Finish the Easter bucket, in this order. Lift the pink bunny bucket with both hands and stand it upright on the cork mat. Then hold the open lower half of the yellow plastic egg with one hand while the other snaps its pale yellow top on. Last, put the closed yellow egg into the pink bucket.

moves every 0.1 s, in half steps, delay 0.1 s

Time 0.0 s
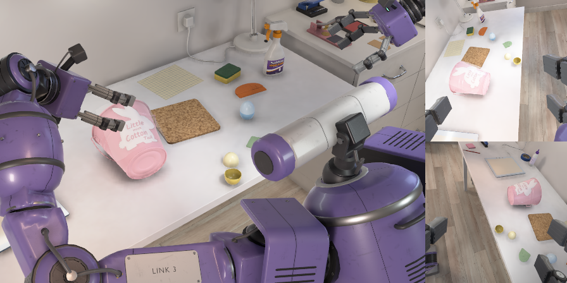C539 R588653520423563491485495599128e679685513 L451652466542562567582505443128e453659359

hold
R500504500 L500504500
R499514502e492520509 L499514502e497518503
R499528502e484538515 L499528502e495534506
R497538503e482550519 L497542503498500499500e493546505
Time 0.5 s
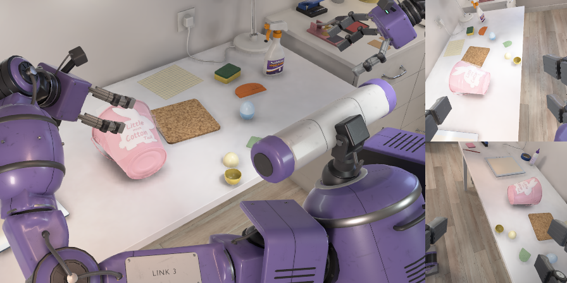C539 R588657521423563491485495599128e678690514 L451656466542562567582505443128e453663360

R499548502498500499500e483556517 L499550502e496544499
R500554500e487560512 L500554500e502538491
R500548500e490556512 L500548500e504534493
R499542502e488548514 L500540500e501536498
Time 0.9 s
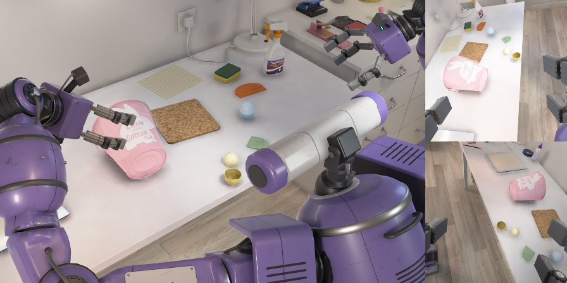C539 R588666521423563491485496599128e675700517 L451666466542562566582504443128e453670359

R499542502e487550515 L499544502e501536498
R500544500e486550514 L500544500e504534495
R500542500e488550514 L500542500e505530497
R500540500e488546514 L500540500e505528497
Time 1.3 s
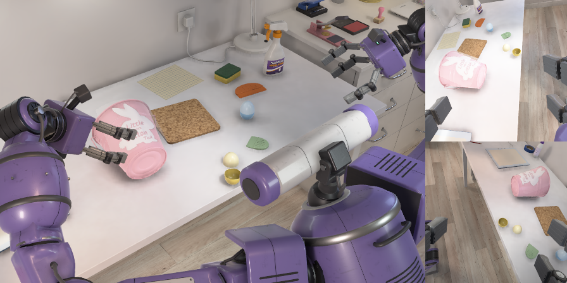C539 R587676521423563491485496599128e673711520 L451675467542562566582504444128e454677358

R500540500e487548515 L500542500e510524495
R500542500e484550515 L501540498e511524493
R501542498e484550515 L501540498e510524495
R501536498e487542515 L500534500e508524496
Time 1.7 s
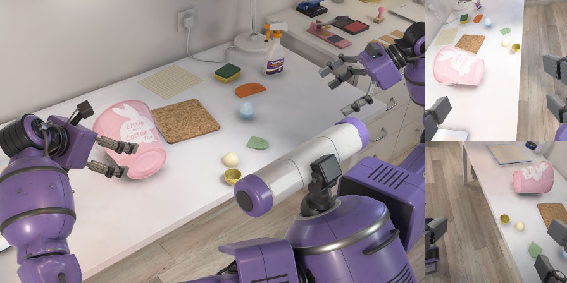C539 R587685521423563491485496599128e670722523 L451685467542562566582504443128e456683357

R501532498e486540517 L501532498e510524498
R501526498e483536520 L503528497e507530501
R501516498502500501500e484524515 L503516497e503526503
R501504498e489508509 L501502498502500501500
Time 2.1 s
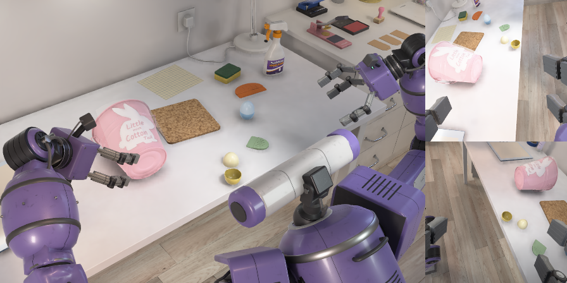C539 R588692521423563491485495599128e665732528 L451691466542562566582504444128e458690356

hold
R501502498
hold
hold
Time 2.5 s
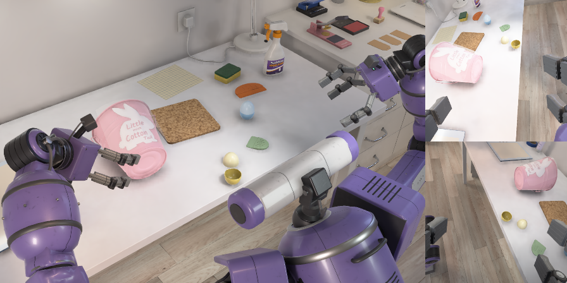C539 R588692520422563492485495599128e665732528 L451691466542561567582505444128e458689356

R483512501492502501500 L497510510497500497500
R466522503482504503500 L495520522495498493500
R452534507475506505500 L490532536492498491500e444570547
R447540507472508505500 L491532542491498489500e424610574
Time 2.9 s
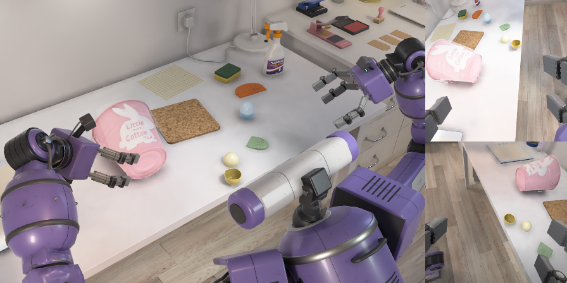C539 R582696521421560487488506599128e665736527 L451695470544562565583500444128e451696362

R438542508469510505500 L488538548490496487500e433604585
R435544508467510508500 L488542555489496485500e456572580
R434546507465510510500 L491542560488496487500e468552578
R433548508465512507500 L492546562488496487500
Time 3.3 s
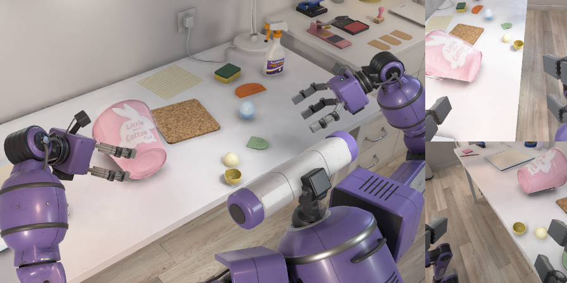C539 R569704522418553480493527596128e666741526 L448702480548562561584488447128e442712375

R428546510464512506500 L489548559487496484500
R427546512465512507500 L489546556489496485500
R423544516465514504500 L488544558488496487500
R418542520465516502500 L488544558488496487500e495514556
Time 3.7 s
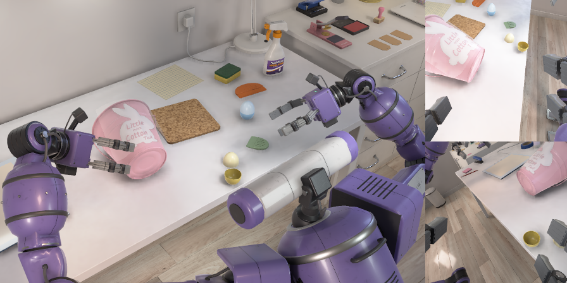C539 R551715525413542473501555584128e666745525 L446713495554563556583472451128e437721395

R412540523466516500500 L488546558489494485500
R408538525467516498500 L488546558489494485500
R407534529470518495500 L489544556489496485500
R410530529473516495500 L489540553489496488500
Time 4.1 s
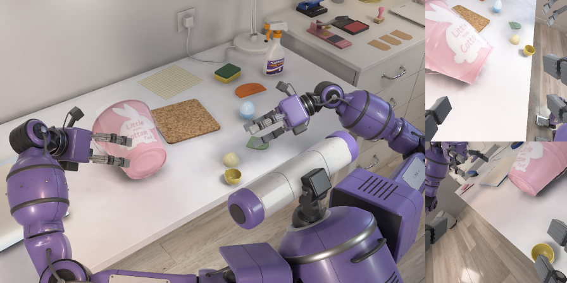C539 R531724530411538473511574567128e662732530 L443723508560561552580458457128e437725408

R426524526478514495500e470386517 L492534543491496489500
R451514521485512496500e479404506 L494522529495496493500
R470506519493510496500e479446506 L496514517497498497500
R474504515494508498500e480482512 L497512516497498497500
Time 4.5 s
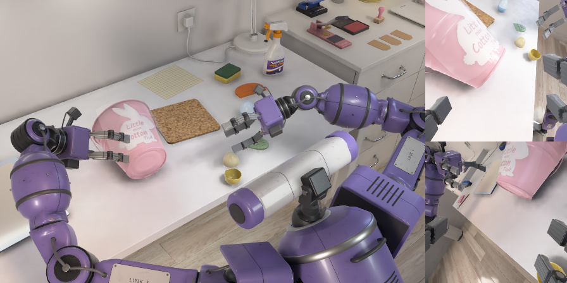C539 R519728535411538475519581556128e657714533 L442729515563560550578451461128e438727416

R473506514494506498500e476512519 L499514517495498496500
R471508512494504498500 L497514516495498496500
R473506511493504496500 L496512515498498496500
R464508514491508495500 L495514522497498495500
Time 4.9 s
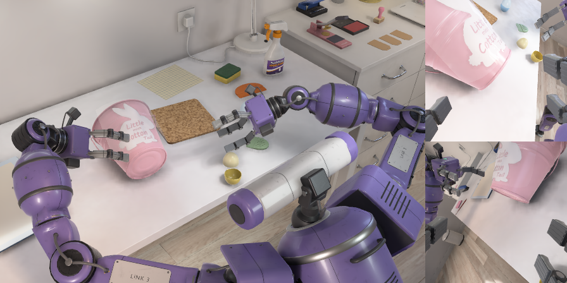C539 R513729537411538476523583550128e650719538 L441731518564559549577448463128e438728420

R437516525484512491500 L492528538492498491500
R412524536477514491500 L490540552489496488500
R401528539475514489500 L490544555488496487500
R404530539479514490500 L492534546491496489500
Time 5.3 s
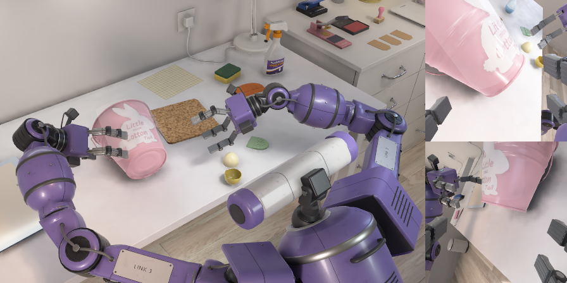C539 R499733543411541478531588537128e638727545 L439738527567558546573440468128e441729429

R411534537487510494500 L494526535494496492500
R421540538493506496500 L495520525495498496500
R439538532
R459528523
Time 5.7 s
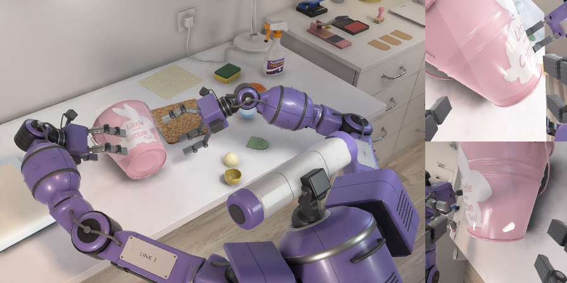C539 R480741551412543478537589527128e616735550 L438743534570556545570434472128e445728441

R482512511 L498498499500498500500
hold
hold
hold
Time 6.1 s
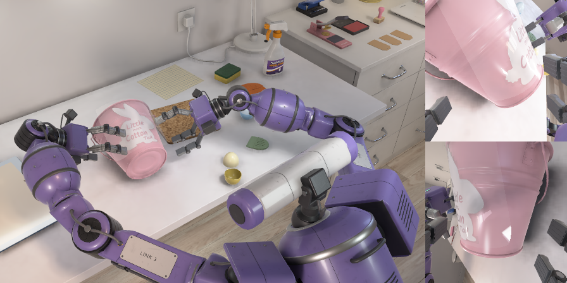C539 R476744553412543479537589527128e611738550 L438743534570556545570434473128e446728441

hold
R483504504 L504504511
R467506508 L508510525
R455510509 L511514533
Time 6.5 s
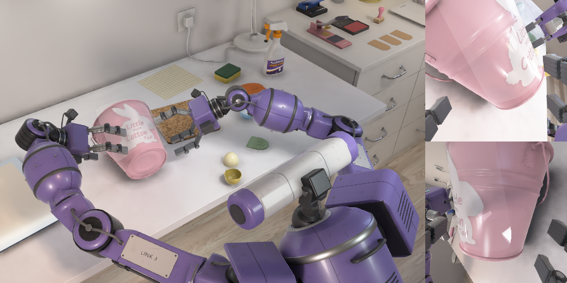C539 R473744554412543479537589527128e607739551 L439744536570556545570434473128e447728444

R454510511500500500496 L513514534500500500496
R461508509 L511510527
R472504505 L507508519
R483502501 L505504512
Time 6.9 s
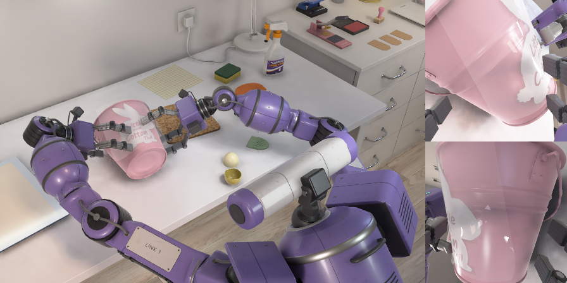C539 R464746555412543479537589527128e598740550 L441746542570556545570434473124e450727450

R493500499 L505502507
hold
hold
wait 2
R502496494500502503500 L505498497506506505500
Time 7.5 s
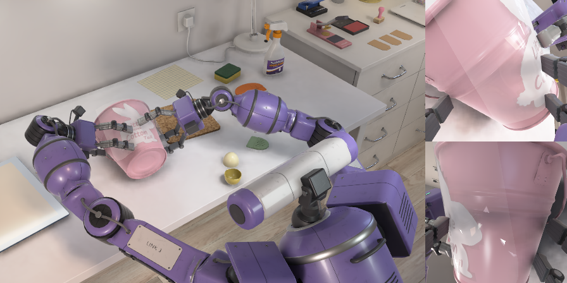C539 R463746556412543479537589527124e597740550 L441746543570556545570434473125e451727451

R509492489498502506496 L509496492512510510496
R516484487492498509500 L513492488517516514500
R519480487490494512500 L514492486521520518500
R522478487487490515500 L516492485523522519500
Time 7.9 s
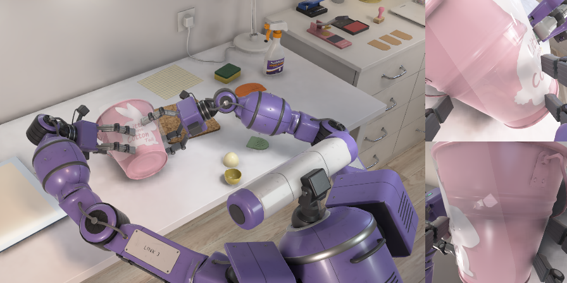C539 R466744554410538478533591525125e600742550 L443745541569557544572443460125e449728447

R521478481488488514500 L514494480524522521500
R519478474503498515500 L517494480529522519500
R517482462521510515500 L517492480532520514500
R516484456530516515500 L517492480533520510500
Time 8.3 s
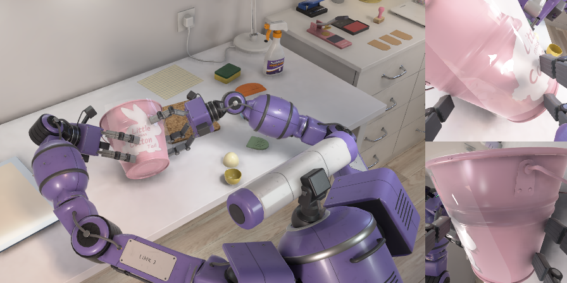C539 R471741550408530475524594526122e606745549 L445743537567559545572463441122e445731440

R516484456531514513500 L517492480533518510500
R515482463534508513500 L520488486535514508500
R515478473534504513500 L522484492536510510500
R518474489535502514500 L524482502538506508500
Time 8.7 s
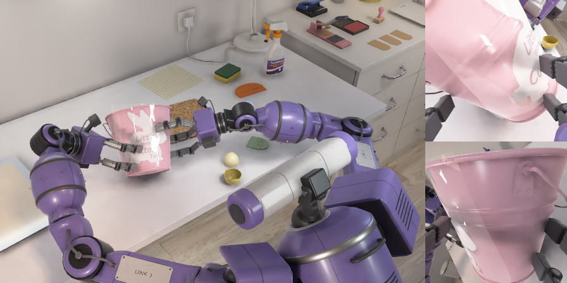C539 R476738542404526493519585549122e618737550 L449741533567551554567490427122e441738428

R520476504537498513500 L530482515538504508500
R528480529538498511500 L536484538538504508500
R533484554535498511500e545464491 L542488565536504507500
R538492576533496510500e546462489 L545494586533504507500
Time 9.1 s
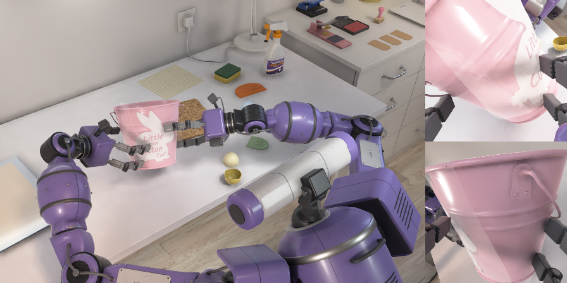C539 R481734546402521499514571569122e624735549 L454738538565540565566512426122e441744425

R537494589531498510500e535498490 L546498597530502507500
R536498596526500509500e525546489 L547502603529502506500
R535498598525498508500e511568491 L547502605526502506500
R537498599526498509500e498576490 L549500607526502506500
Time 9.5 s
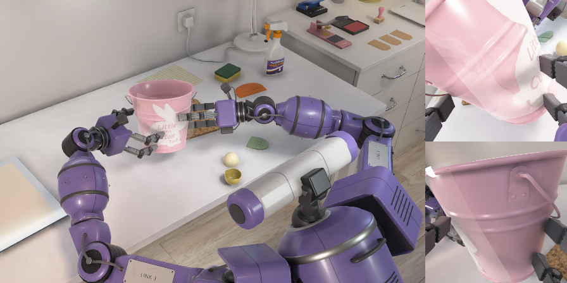C539 R491734569401514502510554584122e633738546 L463737562563527573565533432122e449750441

R538500598526498509500e488578490 L550502605526502506500
R536506596525498508500e479572490 L548508604523502507500
R533512594520498507500e472560492 L544516600520502507500
R526516574516500506500e470548495 L538520582515502504500
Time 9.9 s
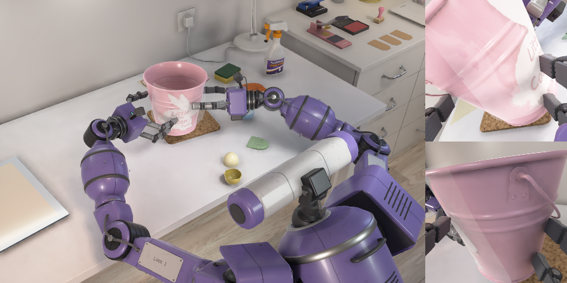C539 R500736590400509504507539592122e630752544 L471739584562516577563548439121e462750460

R519516552510500503500 L531518560510500503500
R508510525506498502500 L521510531
R499502507
L507500504
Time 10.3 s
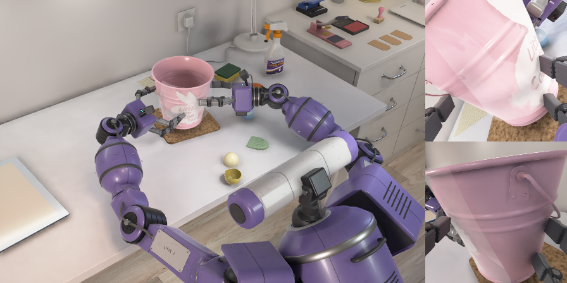C539 R503739598400507505507535594122e627757543 L475742592561513578563551442122e468748466

hold
hold
R495512496 L507514501
R495526496501498498500 L507528501
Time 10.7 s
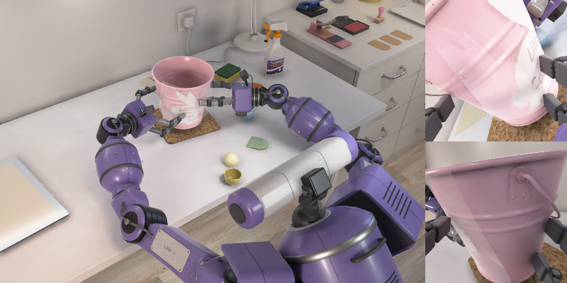C539 R503739598400507505507534594122e627757543 L475742592561513578563551442122e468748467

R495532496 L507536501
R495528496 L507532501
R495522496 L508526499500504500500
R497514497 L509518502
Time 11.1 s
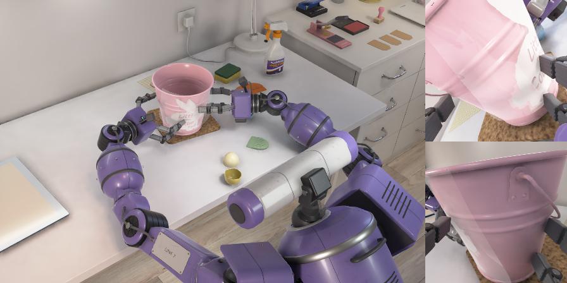C539 R503746598400508505508534594122e627760542 L475750592561513578563551442122e469751466

R497506497 L509510502
hold
hold
R518498491498502499506 L493498484499502502506
R543490487500506497500 L477488459
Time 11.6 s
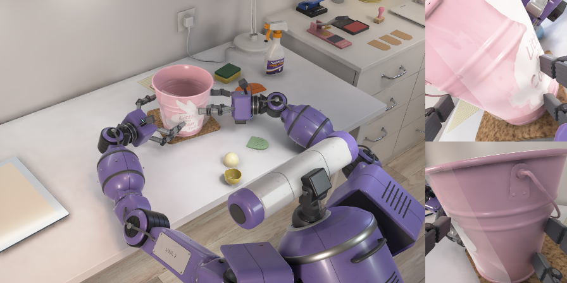C539 R503747598400507505508534594122e627762541 L475751592562512578563551442122e470752467

R565480482502508491500 L462472434497504497500
R569476474501506483500 L459462415495506490500
R547482472504498474500 L470458406493508484500
R522490474504492467500 L483456402491510479500
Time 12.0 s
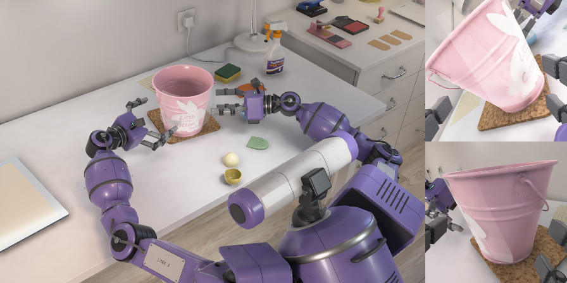C539 R516743593402517511516532593128e645747539 L467744576564512576564547439128e458756451

R510496479503492463500 L493458400491512477500
R510494479503492463500 L496456397491512474500
R510496479504490464500 L496454397491514474500
R508496478504490464500 L493454400491514474500
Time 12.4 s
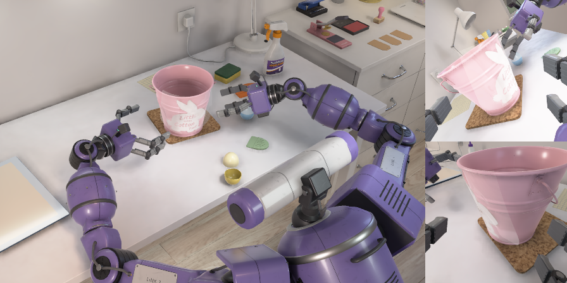C539 R519742588409542506517525595128e644732541 L466735554571506570566531431128e450760435

R508498478501492464500 L487454400489514473500
R509496474501492464500 L483452399488516471500
R509498468504490464500 L479450401489516470500
R508500465504490464460 L474450404489516470460
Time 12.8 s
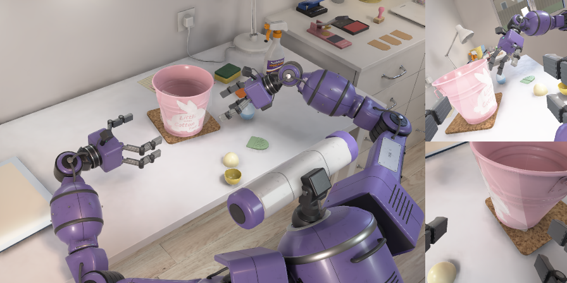C539 R521741582423564501517518597128e638726544 L463725532578496563563511423128e446761421

R508502460503492463460 L465448408487516468460
R509502452503492463460 L460446411487516466460
R510506445504490464500 L456448416487516466500
R509508440504490464460 L454450419489516467460
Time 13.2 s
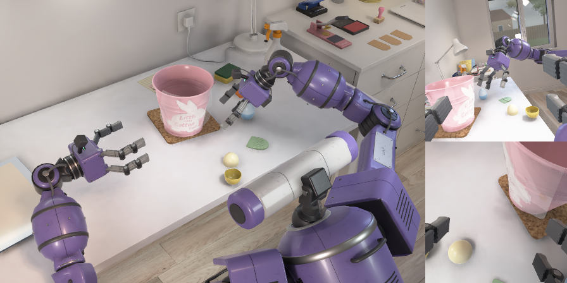C539 R522742574441581499515512598118e632723547 L457715515581485556556492417123e444760413

R508510431501492464462 L450450423489516467460
R509512424501492464500 L446450425487516466473
R511516415503490463500 L444448427487516466500
R511516407503490463500 L446450428487516466500
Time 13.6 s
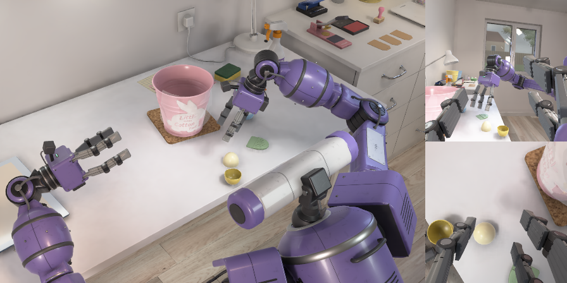C539 R525744557468595498510505599062e620720550 L445703495581468548539469413085e442757404

R509518406503490466500e444482507 L444450429489516467500
R509518408502492467500e451460503 L448454432487514468500
R508514426499492473500e460460500 L457462445489512475500
R507508446498494480500e467468498 L471472460494510482500
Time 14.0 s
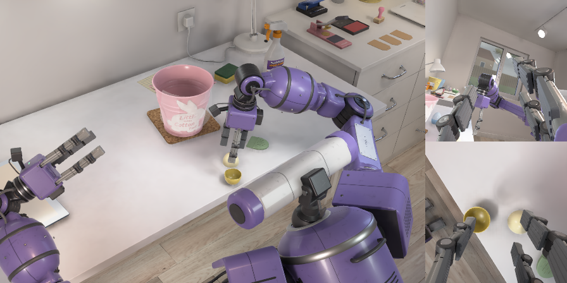C539 R527748538493600500505500600062e609714551 L434692481577454544521453414062e441754399

R505506473499498489500e484486500 L484486481498504490500
Re493494499
R500502500 L500500500
hold
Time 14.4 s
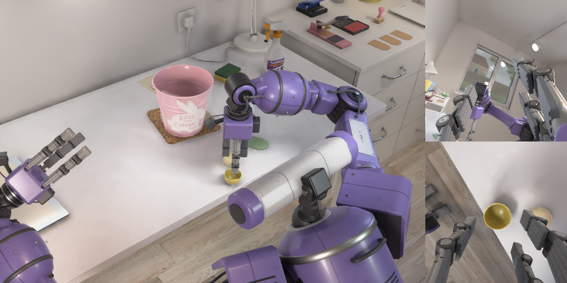C539 R528749533500600501503499600062e607712550 L431690477575450543515450415062e441754398

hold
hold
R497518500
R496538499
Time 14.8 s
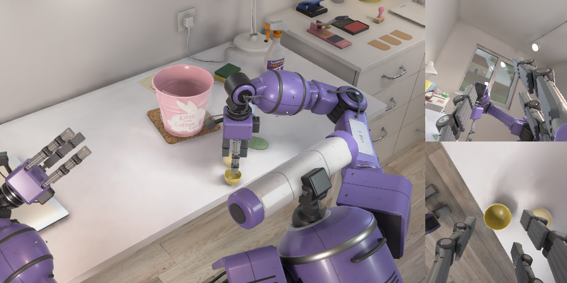C539 R528749533500600500503500600062e607712551 L431690477575450542515450414062e441754398

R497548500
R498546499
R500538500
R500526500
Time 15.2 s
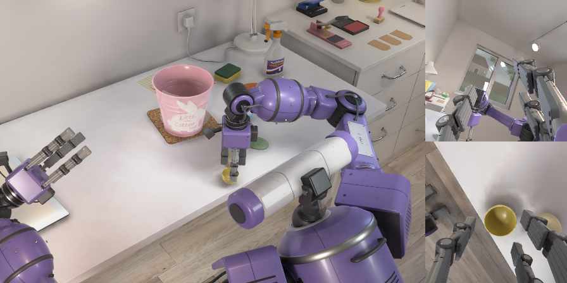C539 R527758533500600500503500600062e607716551 L431690477575450542515450414062e441754398

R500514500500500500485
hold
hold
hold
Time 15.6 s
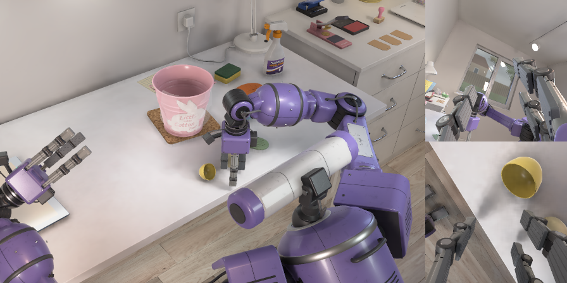C539 R527762533500600500503500600062e608717551 L431690477575450542515451414062e441754398

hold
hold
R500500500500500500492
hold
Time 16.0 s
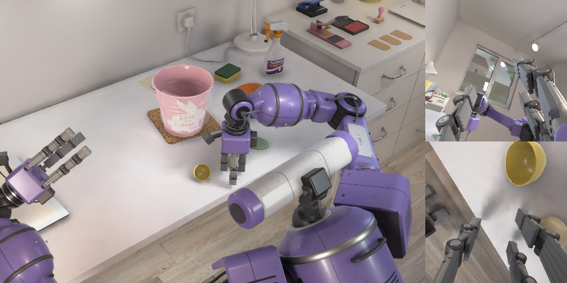C539 R527762532500600500503500600047e608717551 L431690477575450542515451414062e441754398

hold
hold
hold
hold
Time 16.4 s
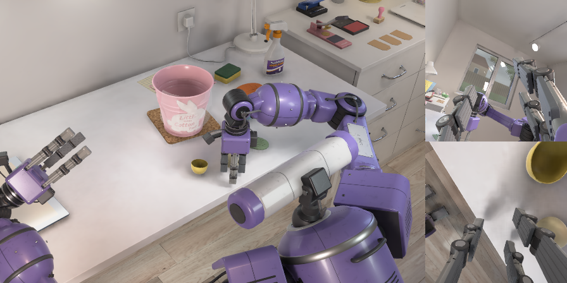C539 R527762532500600500503500600040e608717551 L431690477575450542515450414062e441754398

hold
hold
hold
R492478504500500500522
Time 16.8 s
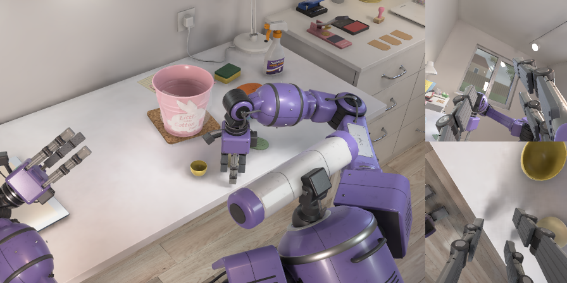C539 R527762532500600500503500600040e608717551 L431690477575450542515450414062e441754398

R478456508
R456446515e457466498
R435448521e441458495
R420464527e427458490
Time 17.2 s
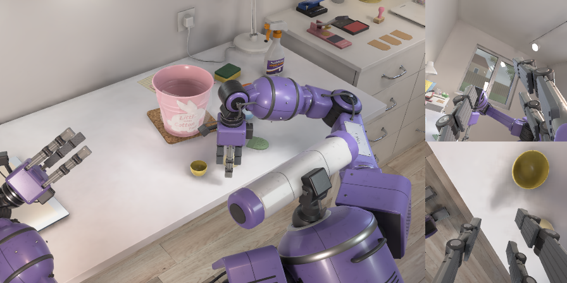C539 R521752535500600500503500600061e598711550 L431690477575450542515451414062e441754398

R416484528e424468488
R428496526e438486490
R448498519e452494491
R471500509
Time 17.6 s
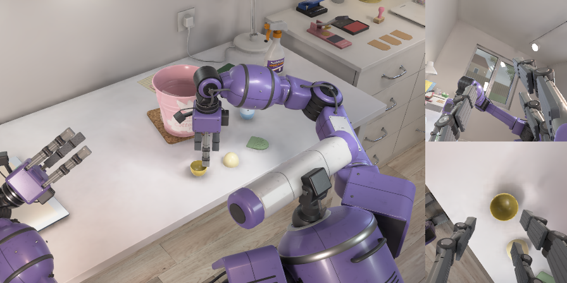C539 R506749540501600499503501600061e587707549 L431690477575450542515451414062e441754398

hold
hold
hold
R499520502
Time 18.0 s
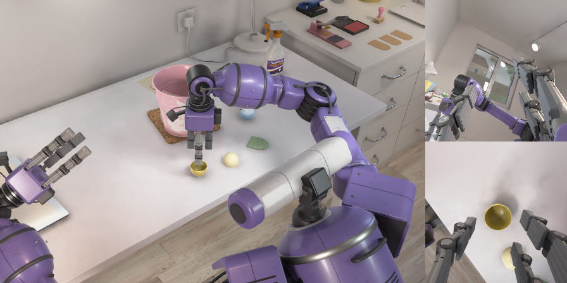C539 R502749541500600500503500600062e584707548 L431690477575450542515451414062e441754398

R497540500
R499550502
R500546500
R500536500
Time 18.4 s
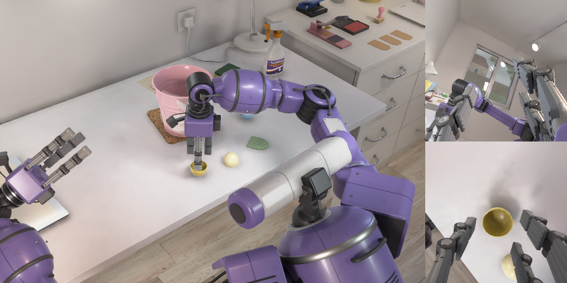C539 R502756541500600500503500600061e584710549 L431690477575450542515450414062e441754398

R500526500
R500514500
hold
hold
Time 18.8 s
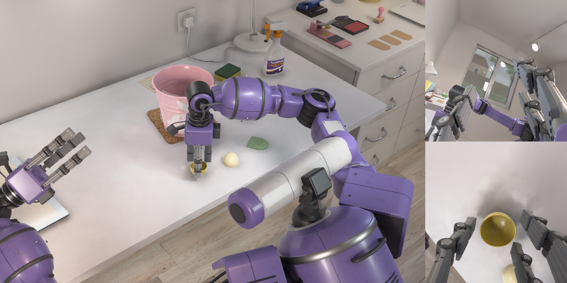C539 R502762541500600500503500600062e585713549 L431690477575450542515451414062e441754398

R500498500500500500486
R500500500
hold
hold
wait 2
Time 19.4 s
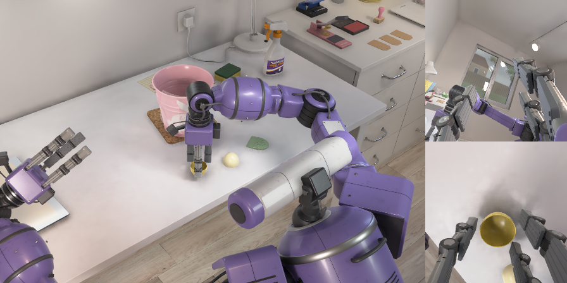C539 R502762541500600500503500600051e585713549 L431690477575450542515451414062e441754398

R500500500500498500492
hold
hold
hold
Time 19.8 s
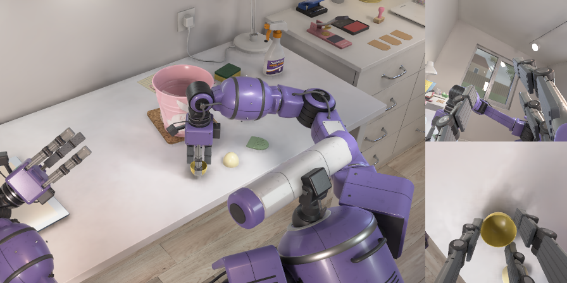C539 R502762541500600500502500600042e585713549 L431690477575450542515451414062e441754398

R500500500500502500497
R500500500500502500497
hold
hold
R500476500 L509502508
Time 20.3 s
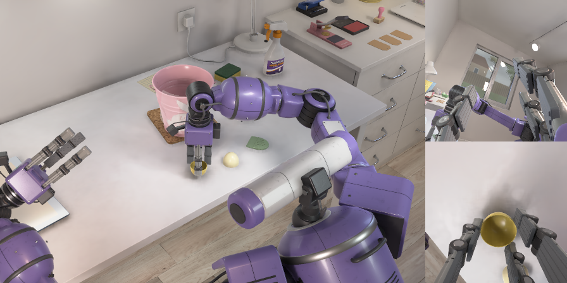C539 R502762541500600500503500600042e585713549 L431690477575450542515450414062e441754398

R498448499499500502500 L520502517
R500422494496500507500 L532502524
R501410490491500514500 L539504528
R499408486486500522500 L545506533498500499500
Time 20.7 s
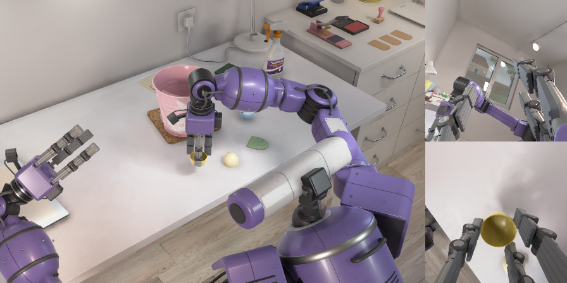C539 R502749540496600498503502600042e585709549 L436690481576450542515451414062e441755398

R497414482481502529500e543478502 L549506539
R498416480481502531500 L552506541
R498416480481502531500 L552504541
R497420479480502530500 L551506538
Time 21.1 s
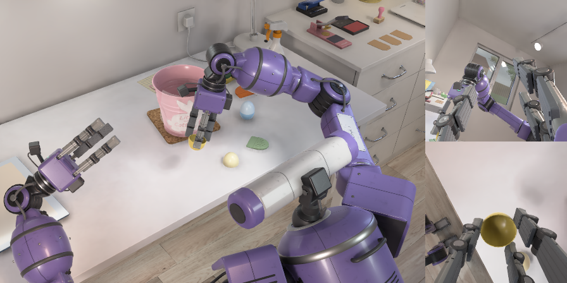C539 R501730537475596485502516599042e593704549 L447691489575450543515450415062e443759400

R497420482480502530500 L550506540e504510514
R497418482481502531500 L550506540
R498416480481502531500 L553506540
R498418480480502530500 L553506540
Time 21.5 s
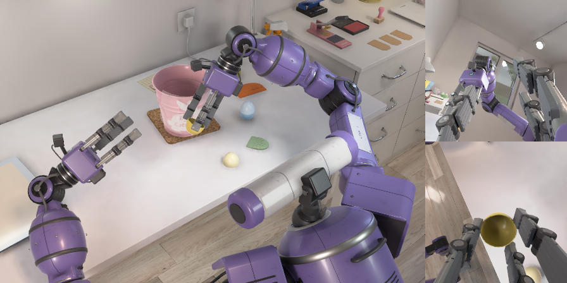C539 R501712532454584473499530595042e600703549 L458693498575450542515450415062e444762404

R497418482480502530500 L550504540
R497418482481502531500e527500499 L550506540
R497418479481502531500e529496496 L549506539
R497420479481502531500e524502499 L544506535
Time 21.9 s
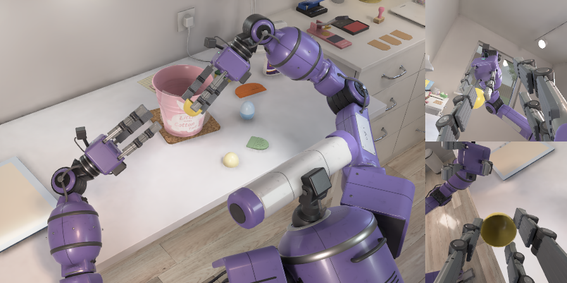C539 R500693528435567463492542590042e606703549 L470694507575450542515450415062e446765410

R492428478482502527500 L538506529
R480464478487500518500 L530502523
R468498478495500509500 L521500515
R476510488 L511502509
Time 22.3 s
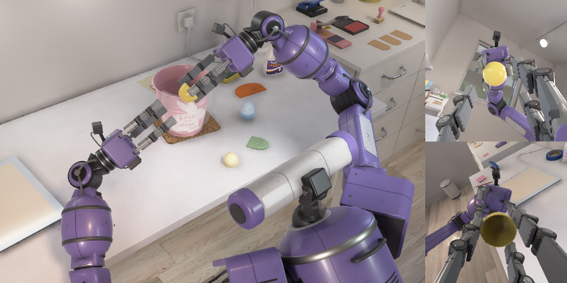C539 R497682523425551457485550585042e609704549 L477694513575450542515450415062e447767415

R493506496
L500500500
hold
L502500501
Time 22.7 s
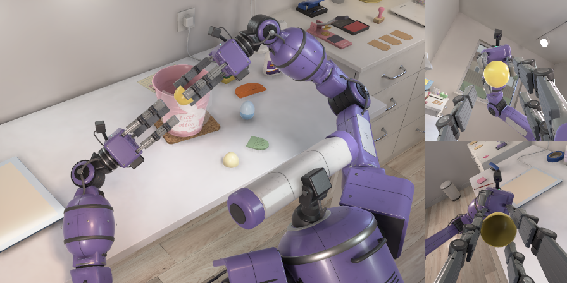C539 R495683522425550457485550585042e607705549 L478695514575450543515450415062e447767416

L512492508
L527482515
L536476520
L534476521
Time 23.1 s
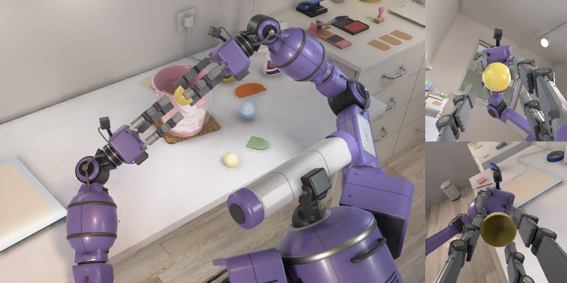C539 R495683522425550457485550585042e607705549 L482692516575450543515450415062e447767418

L528480516
L521486512
L510494506
hold
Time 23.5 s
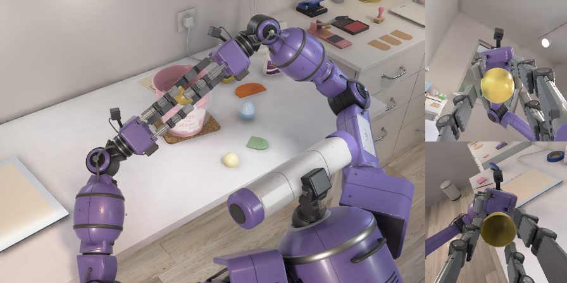C539 R495683522425550457485550585042e607705549 L488688520575450543515450415062e448765423

hold
L500500500500500500475
L500500500
hold
hold
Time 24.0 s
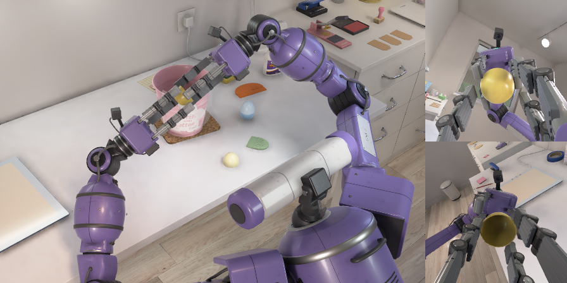C539 R495683522425550457485550585042e607705549 L488688520575450543515450415061e448765422

hold
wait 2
L501498498502500501496
hold
hold
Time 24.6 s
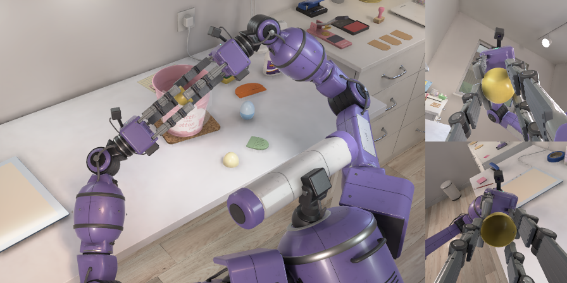C539 R495683522425550457484550585042e607705549 L488688520575450543515450415040e448765422

hold
hold
hold
R499502502500500500520
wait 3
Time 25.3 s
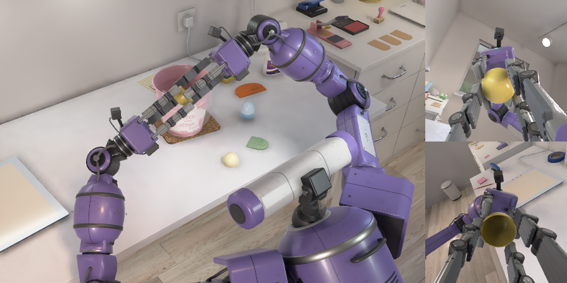C539 R495683522425550457484549585045e607705549 L488688519575450543515450415040e448765422

R500500500 L500500500
hold
R510492503
R525482514
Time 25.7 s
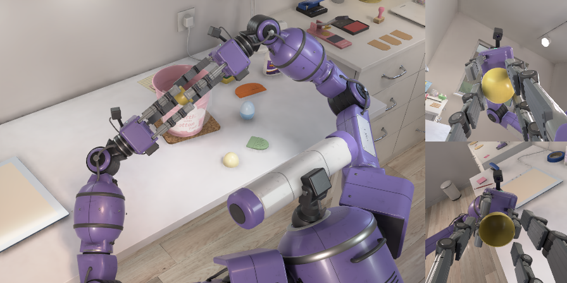C539 R496683522425550457484550585062e608705549 L488688519575450542515450414040e448765423

R545482528501502496500
R559494539503502490500
R558522543507502482500
R543558539514502475500
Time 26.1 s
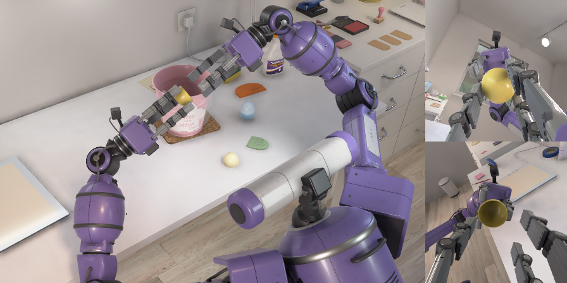C539 R506681529427554459488549587062e612703548 L488688519575450542515450415040e448765423

R528582535516502469500
R524588531516502466500
R524590531516504469500e503500500
R524588531516504469500e504496498
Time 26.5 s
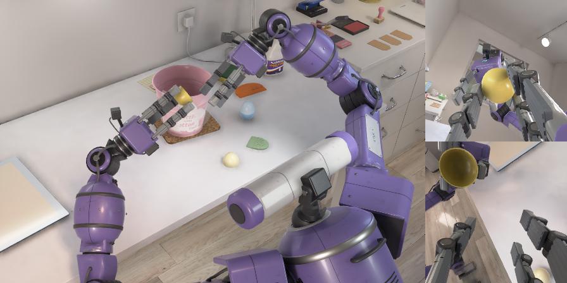C539 R512698536441574467499540592062e615704548 L488688520575450542515450415040e448765423

R524588531516502469500
R522588529516502469500
R522592529516504466500
R522590529517504467500
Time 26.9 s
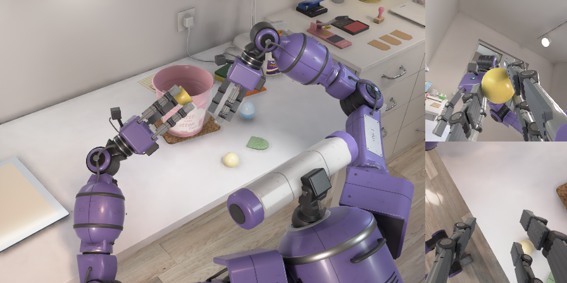C539 R518720544462590480511526596062e615705548 L488688520575450542515450415040e448765423

R522590529516504469500
R525590529516504469500
R525590529516502469500
R522588529515502470500e483514504
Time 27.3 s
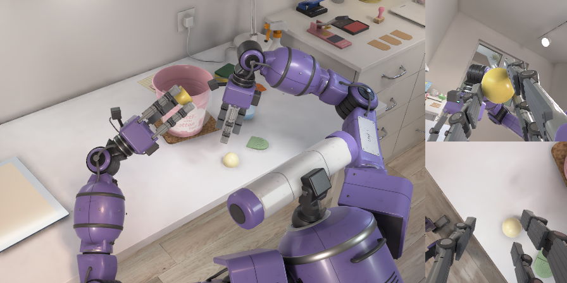C539 R523740550484598492518511598062e612709550 L488688519575450542515450415040e448765423

R519576527514502475500e485508503
R516558519510502479500e485508503
R509536511506502487500e487510502
hold
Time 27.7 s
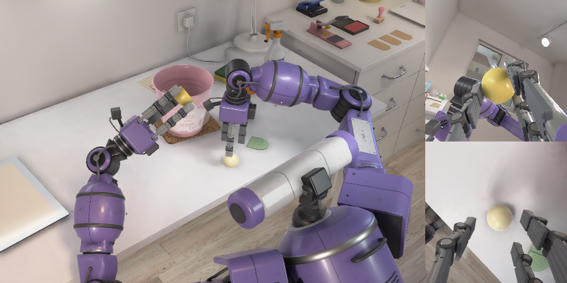C539 R527753554499600498520502598062e610710550 L488688519575450542515450415040e448765422

R502500501
hold
hold
R500520500
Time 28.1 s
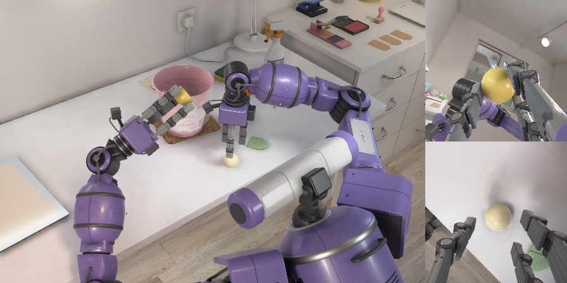C539 R527754555500600499520501598062e609711550 L488688519575450542515450415040e448765422

R500538500
R499548502
R499544502
R500536500
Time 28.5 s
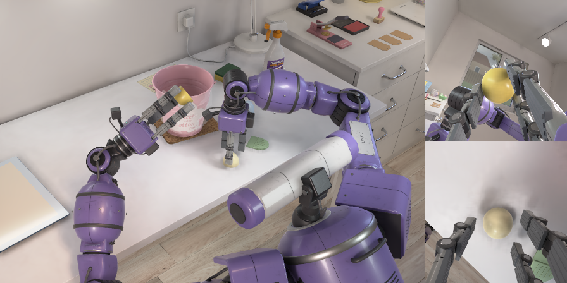C539 R527762555500600499520501598062e610714550 L488688520575450542515450415040e448765422

R500524500
R500512500
R500504500
hold
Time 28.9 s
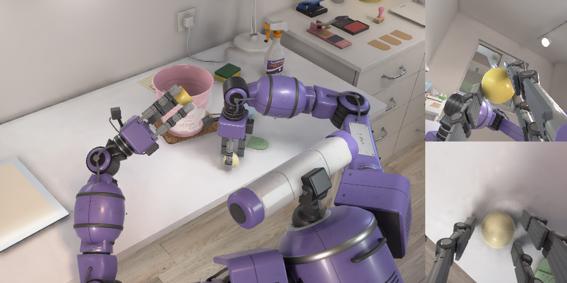C539 R527766555500600499520501598062e610716551 L488688519575450542515450415040e448765422

R500500500500500500485
hold
hold
hold
hold
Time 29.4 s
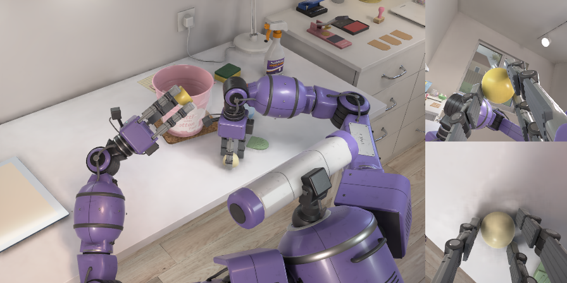C539 R527766555500600499520501598047e610716551 L488688519575450542515450415040e448765422

hold
R500500500500500500492
hold
hold
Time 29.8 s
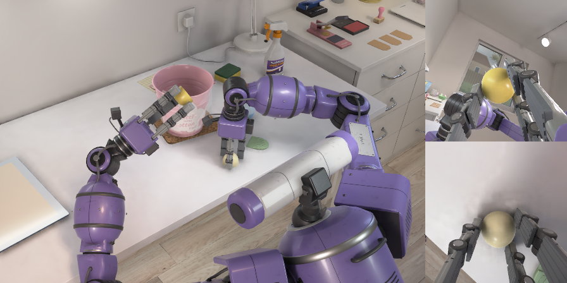C539 R527766555500600499520501598042e610716551 L488688519575450542515450415040e448765422

hold
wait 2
R500474500
R498446499
R495420493498500506500
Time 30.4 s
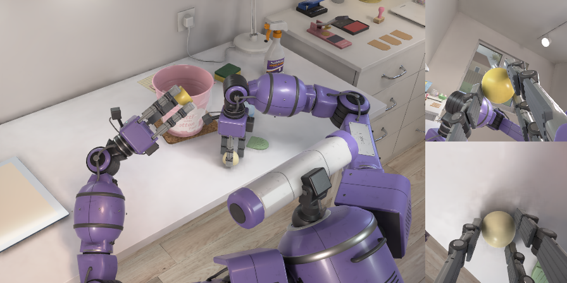C539 R527762555500600499520501598042e610716551 L488688520575450542515450415040e448765422

R490406487493498515500
R484398479488498524500e515468494
R479400472485496530500e522470492 Le497498497
R479402469484496531500
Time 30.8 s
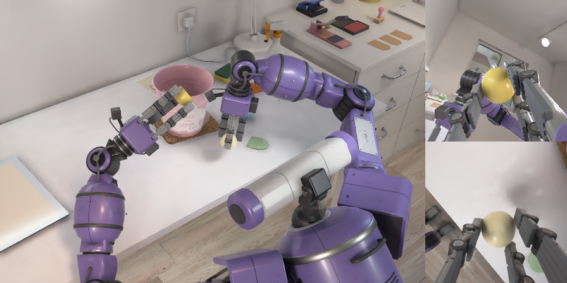C539 R524742551487599493518509598042e611709550 L488688520575450542515450415040e448765423

R479398469483496533500
R477402468482496534500
R476404469483498535500
R476404469484498534500
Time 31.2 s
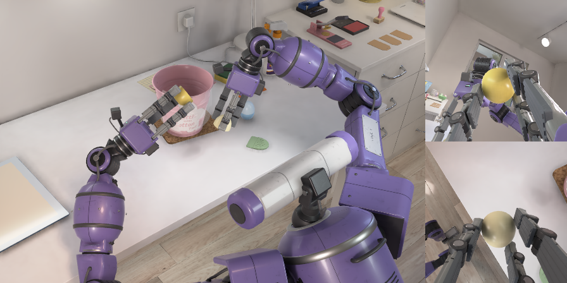C539 R519717544460589479510527596042e616705548 L488688520575450542515450415040e448764422

R476404469483496533500e505490497
R476404469483496533500e503488497
R476406469483496533500e505492497
R476406469483496535500
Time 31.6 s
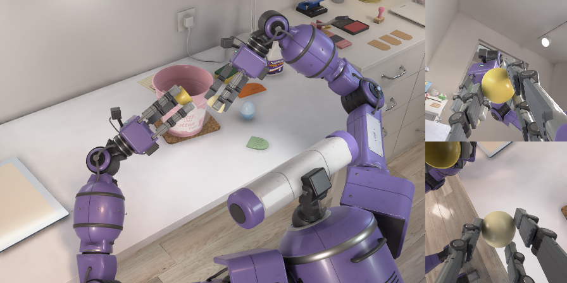C539 R514696537441574467499540592042e616702548 L488688520575450542515450415040e448764422

R475408468483496535500
R469416466483496533500
R461432462485498530500
R459470468490500518500
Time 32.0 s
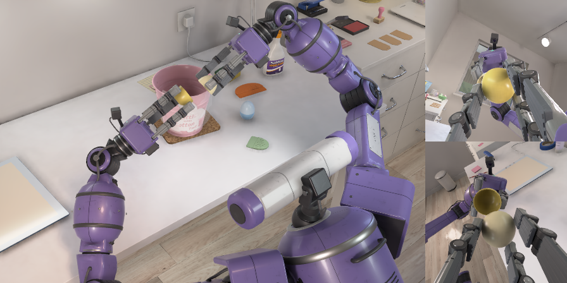C539 R507678529426553458486549586042e614702548 L488688519575450542515450415040e447764422

R463506476
R475516486
hold
hold
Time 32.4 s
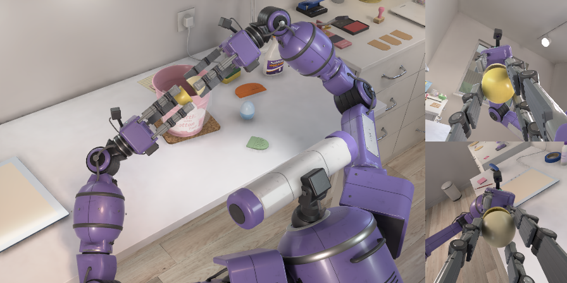C539 R501679526425550457485550585042e611704549 L488688520575450542515450415040e447764422

hold
R491506495
R482512490
R482512490
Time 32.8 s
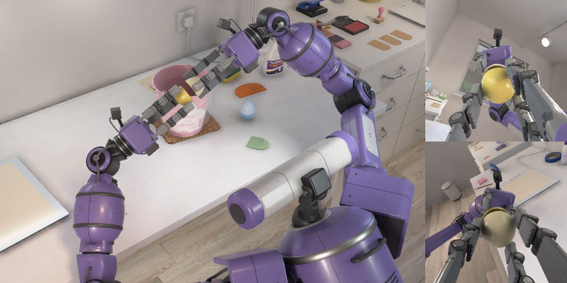C539 R500680525425550457485550585042e610704549 L488688519575450542515450415040e447764422

R488510492
R491506495 L502498501
R493504496 L504496501
R491506495 L509494502
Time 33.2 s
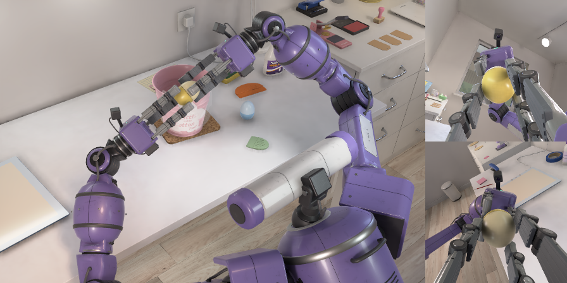C539 R498681524425550457485550585042e609704549 L487688520575450542515450415040e448764422

R491508495 L512494505
R488510492 L513492506
R486512491 L516490506
R486512491500498500500
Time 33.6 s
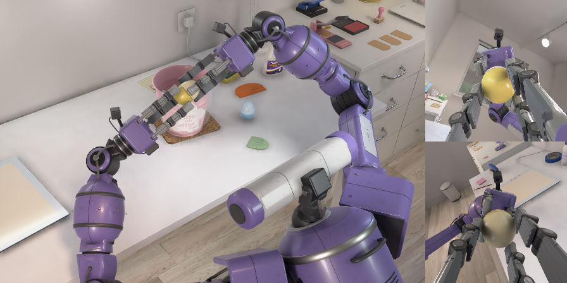C539 R498681524424550458486550585043e609704549 L488688520575450543515450415040e448764423

hold
hold
R492508494 L510496501
R495506496 L506498500
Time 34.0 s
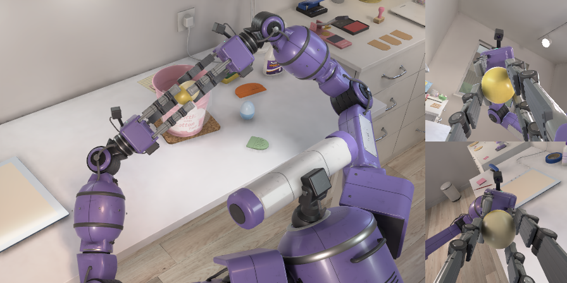C539 R498681524424550458485550585043e609704549 L488688520575450543515450415040e448764423

R498502499 L501500498
R502500501 L500500497
R504498501 L500500497
hold
hold
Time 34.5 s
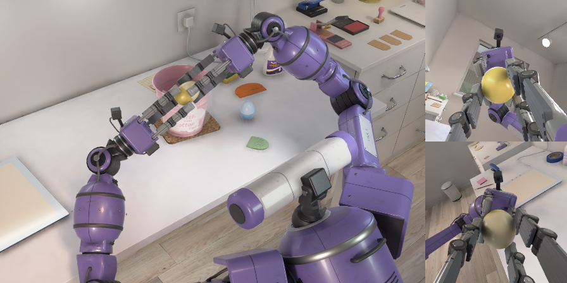C539 R498681523425550457485550585043e609705549 L488688520575450543515450415040e447764422

hold
L497500497500502500530
hold
hold
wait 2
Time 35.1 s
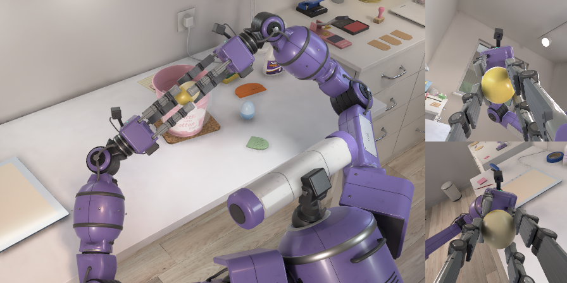C539 R498681523425550457485550585043e609705549 L488688519576450542515450415043e447764422

hold
hold
hold
R509494508 L494506498
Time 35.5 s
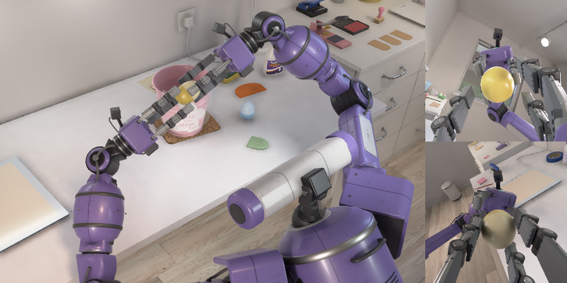C539 R498681524425550457485550585043e609704549 L488688519576450542515450415070e447764422

R524484521501502498500 L484512491
R525486545505508494500 L475518486
R510502572510516485500 L473518482
R492516590514522478500 L475518484
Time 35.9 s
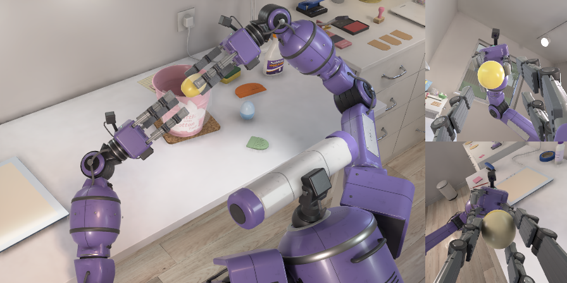C539 R502679531425553462490548587043e611703549 L484691517576450542515450415070e447765420

R484522596515524476500e472466492 L481514489
R484524596515526476500 L487508494
R485526595517526477500
R484530594518526476500
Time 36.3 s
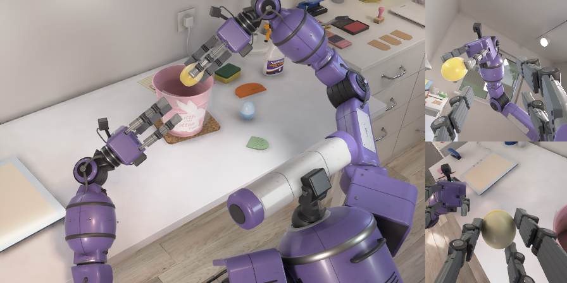C539 R499684554432571483516537591043e603695547 L480693515576450542515450415070e447767417

R485534592518528476500
R485538589517528477500
R485540589515528479500
R485544589517528477500
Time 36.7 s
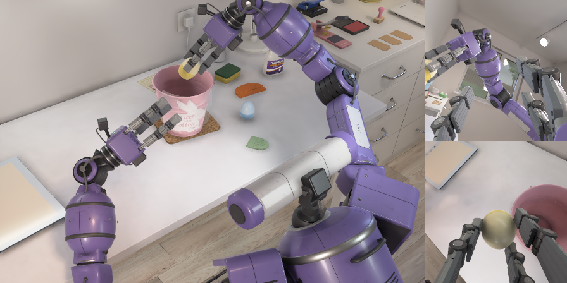C539 R496691571442582502537524590043e595692546 L480693515576450542515450415070e447767417

R485550589517528477500
R483558585514526478500
R481568578509522477500
R478582566507518477500
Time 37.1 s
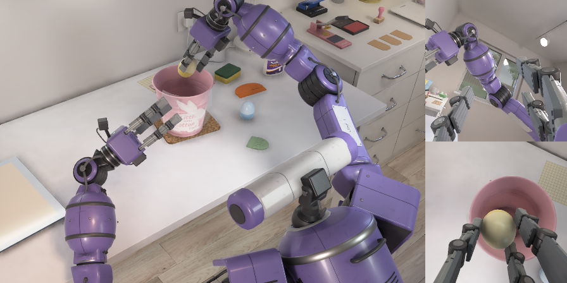C539 R493703590459589519556508583043e583690543 L480693515576450542515450415070e447767417

R476592547500512479500
R477600533494506479500
R478606523491502482500
R480608514492500485500
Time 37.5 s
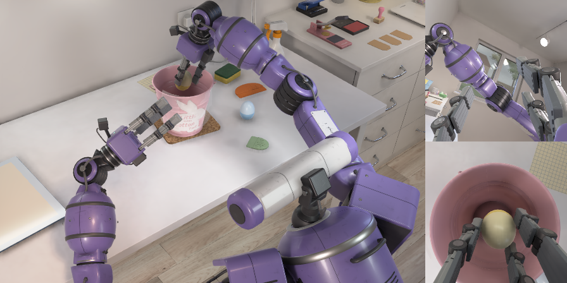C539 R488726600477596518562501578043e562696538 L480693515576450542515450415070e447767417

R487608510493500489500
R492602506494500492500
R496592505495500493500
R494572500497500495500
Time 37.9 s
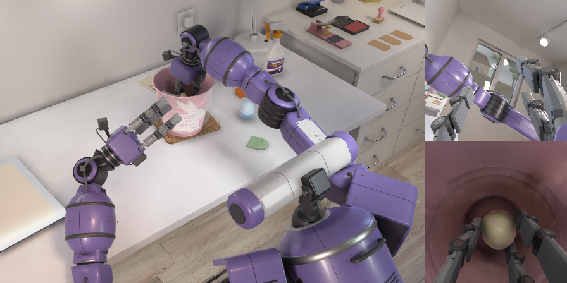C539 R486748602484598513562500578043e555706536 L480693515576450542515450415070e447767417

R496550502498500496500
R499528502498500499500
hold
hold
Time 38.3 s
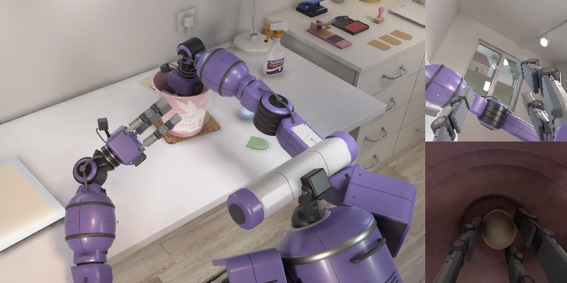C539 R485755602485598512562500578043e553709536 L480693515576450542515450415070e447767417

R500502500
hold
R500502500498500499515
hold
R500502500500500500500
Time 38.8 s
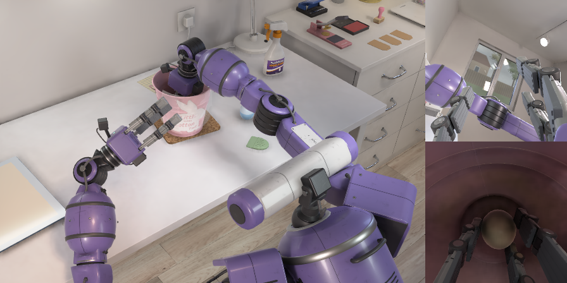C539 R485755602485598511562500578043e552709535 L480693515576450542515450415070e447767417

R500502500
hold
hold
R500488500
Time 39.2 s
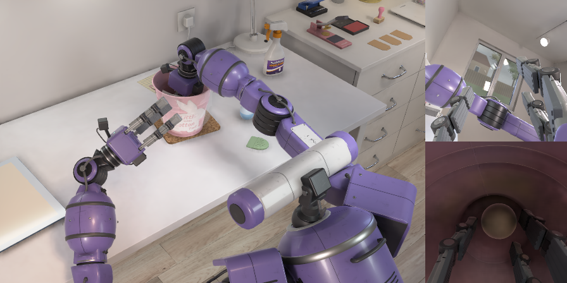C539 R485756602485598511562500578058e552709535 L480693515576450542515450415070e447767417

R503472500502500501500
R503452497503500503500
R504432498503500505500
R503414497505500507500
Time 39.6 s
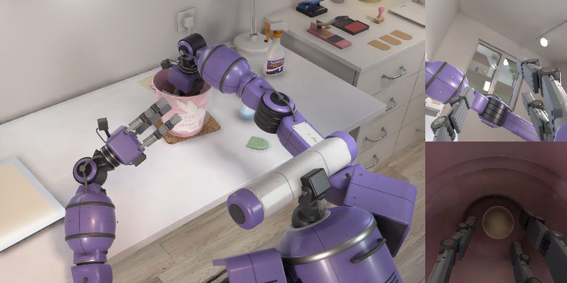C539 R486748602484598513562500578058e554705536 L480693515576450542515450415070e447767417

R506400492508500509500
R512394492509500511500
R516394490510500513500
R517396486510500513512
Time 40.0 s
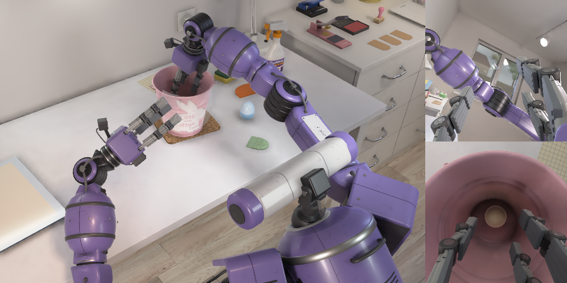C539 R487726600477595519562500578058e564695538 L480693515576450542515450415070e447767417

R520400486511500515500
R517412486510500513500
R515432489507500511500
R509458492505500507500
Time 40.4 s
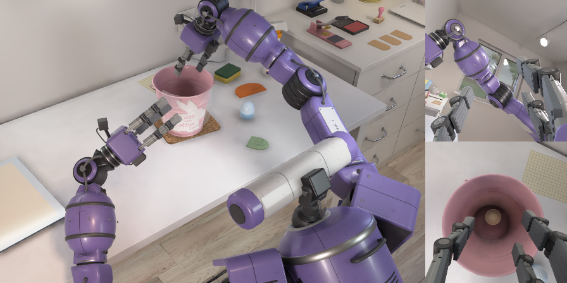C539 R491705597467591526563500578070e574688540 L480693515576450542515450415070e447767417

R504484498
hold
hold
hold
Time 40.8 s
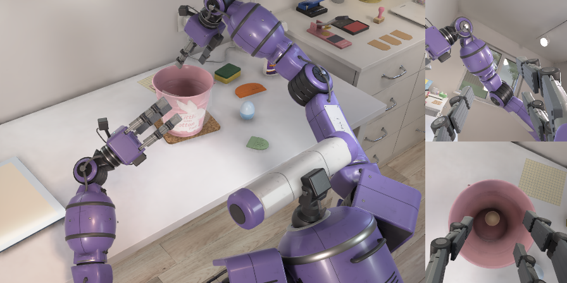C539 R492702597465590528563500578070e576688540 L480693515576450542515450415070e447767417

hold
hold
hold
hold
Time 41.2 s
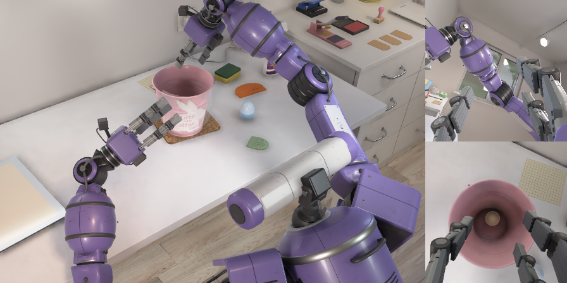C539 R492702597465590528563500578070e575688540 L480693515576450542515450415070e447767417

hold
hold
hold
hold
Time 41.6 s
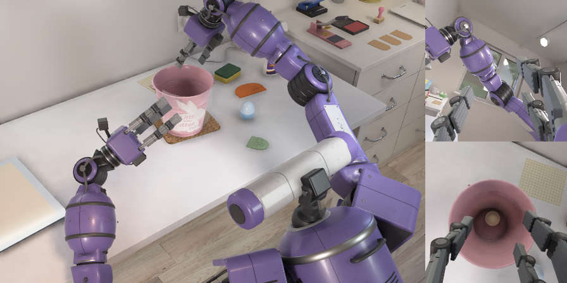C539 R492702597465590528563500578070e575688540 L480693515576450542515450415070e447767417

done
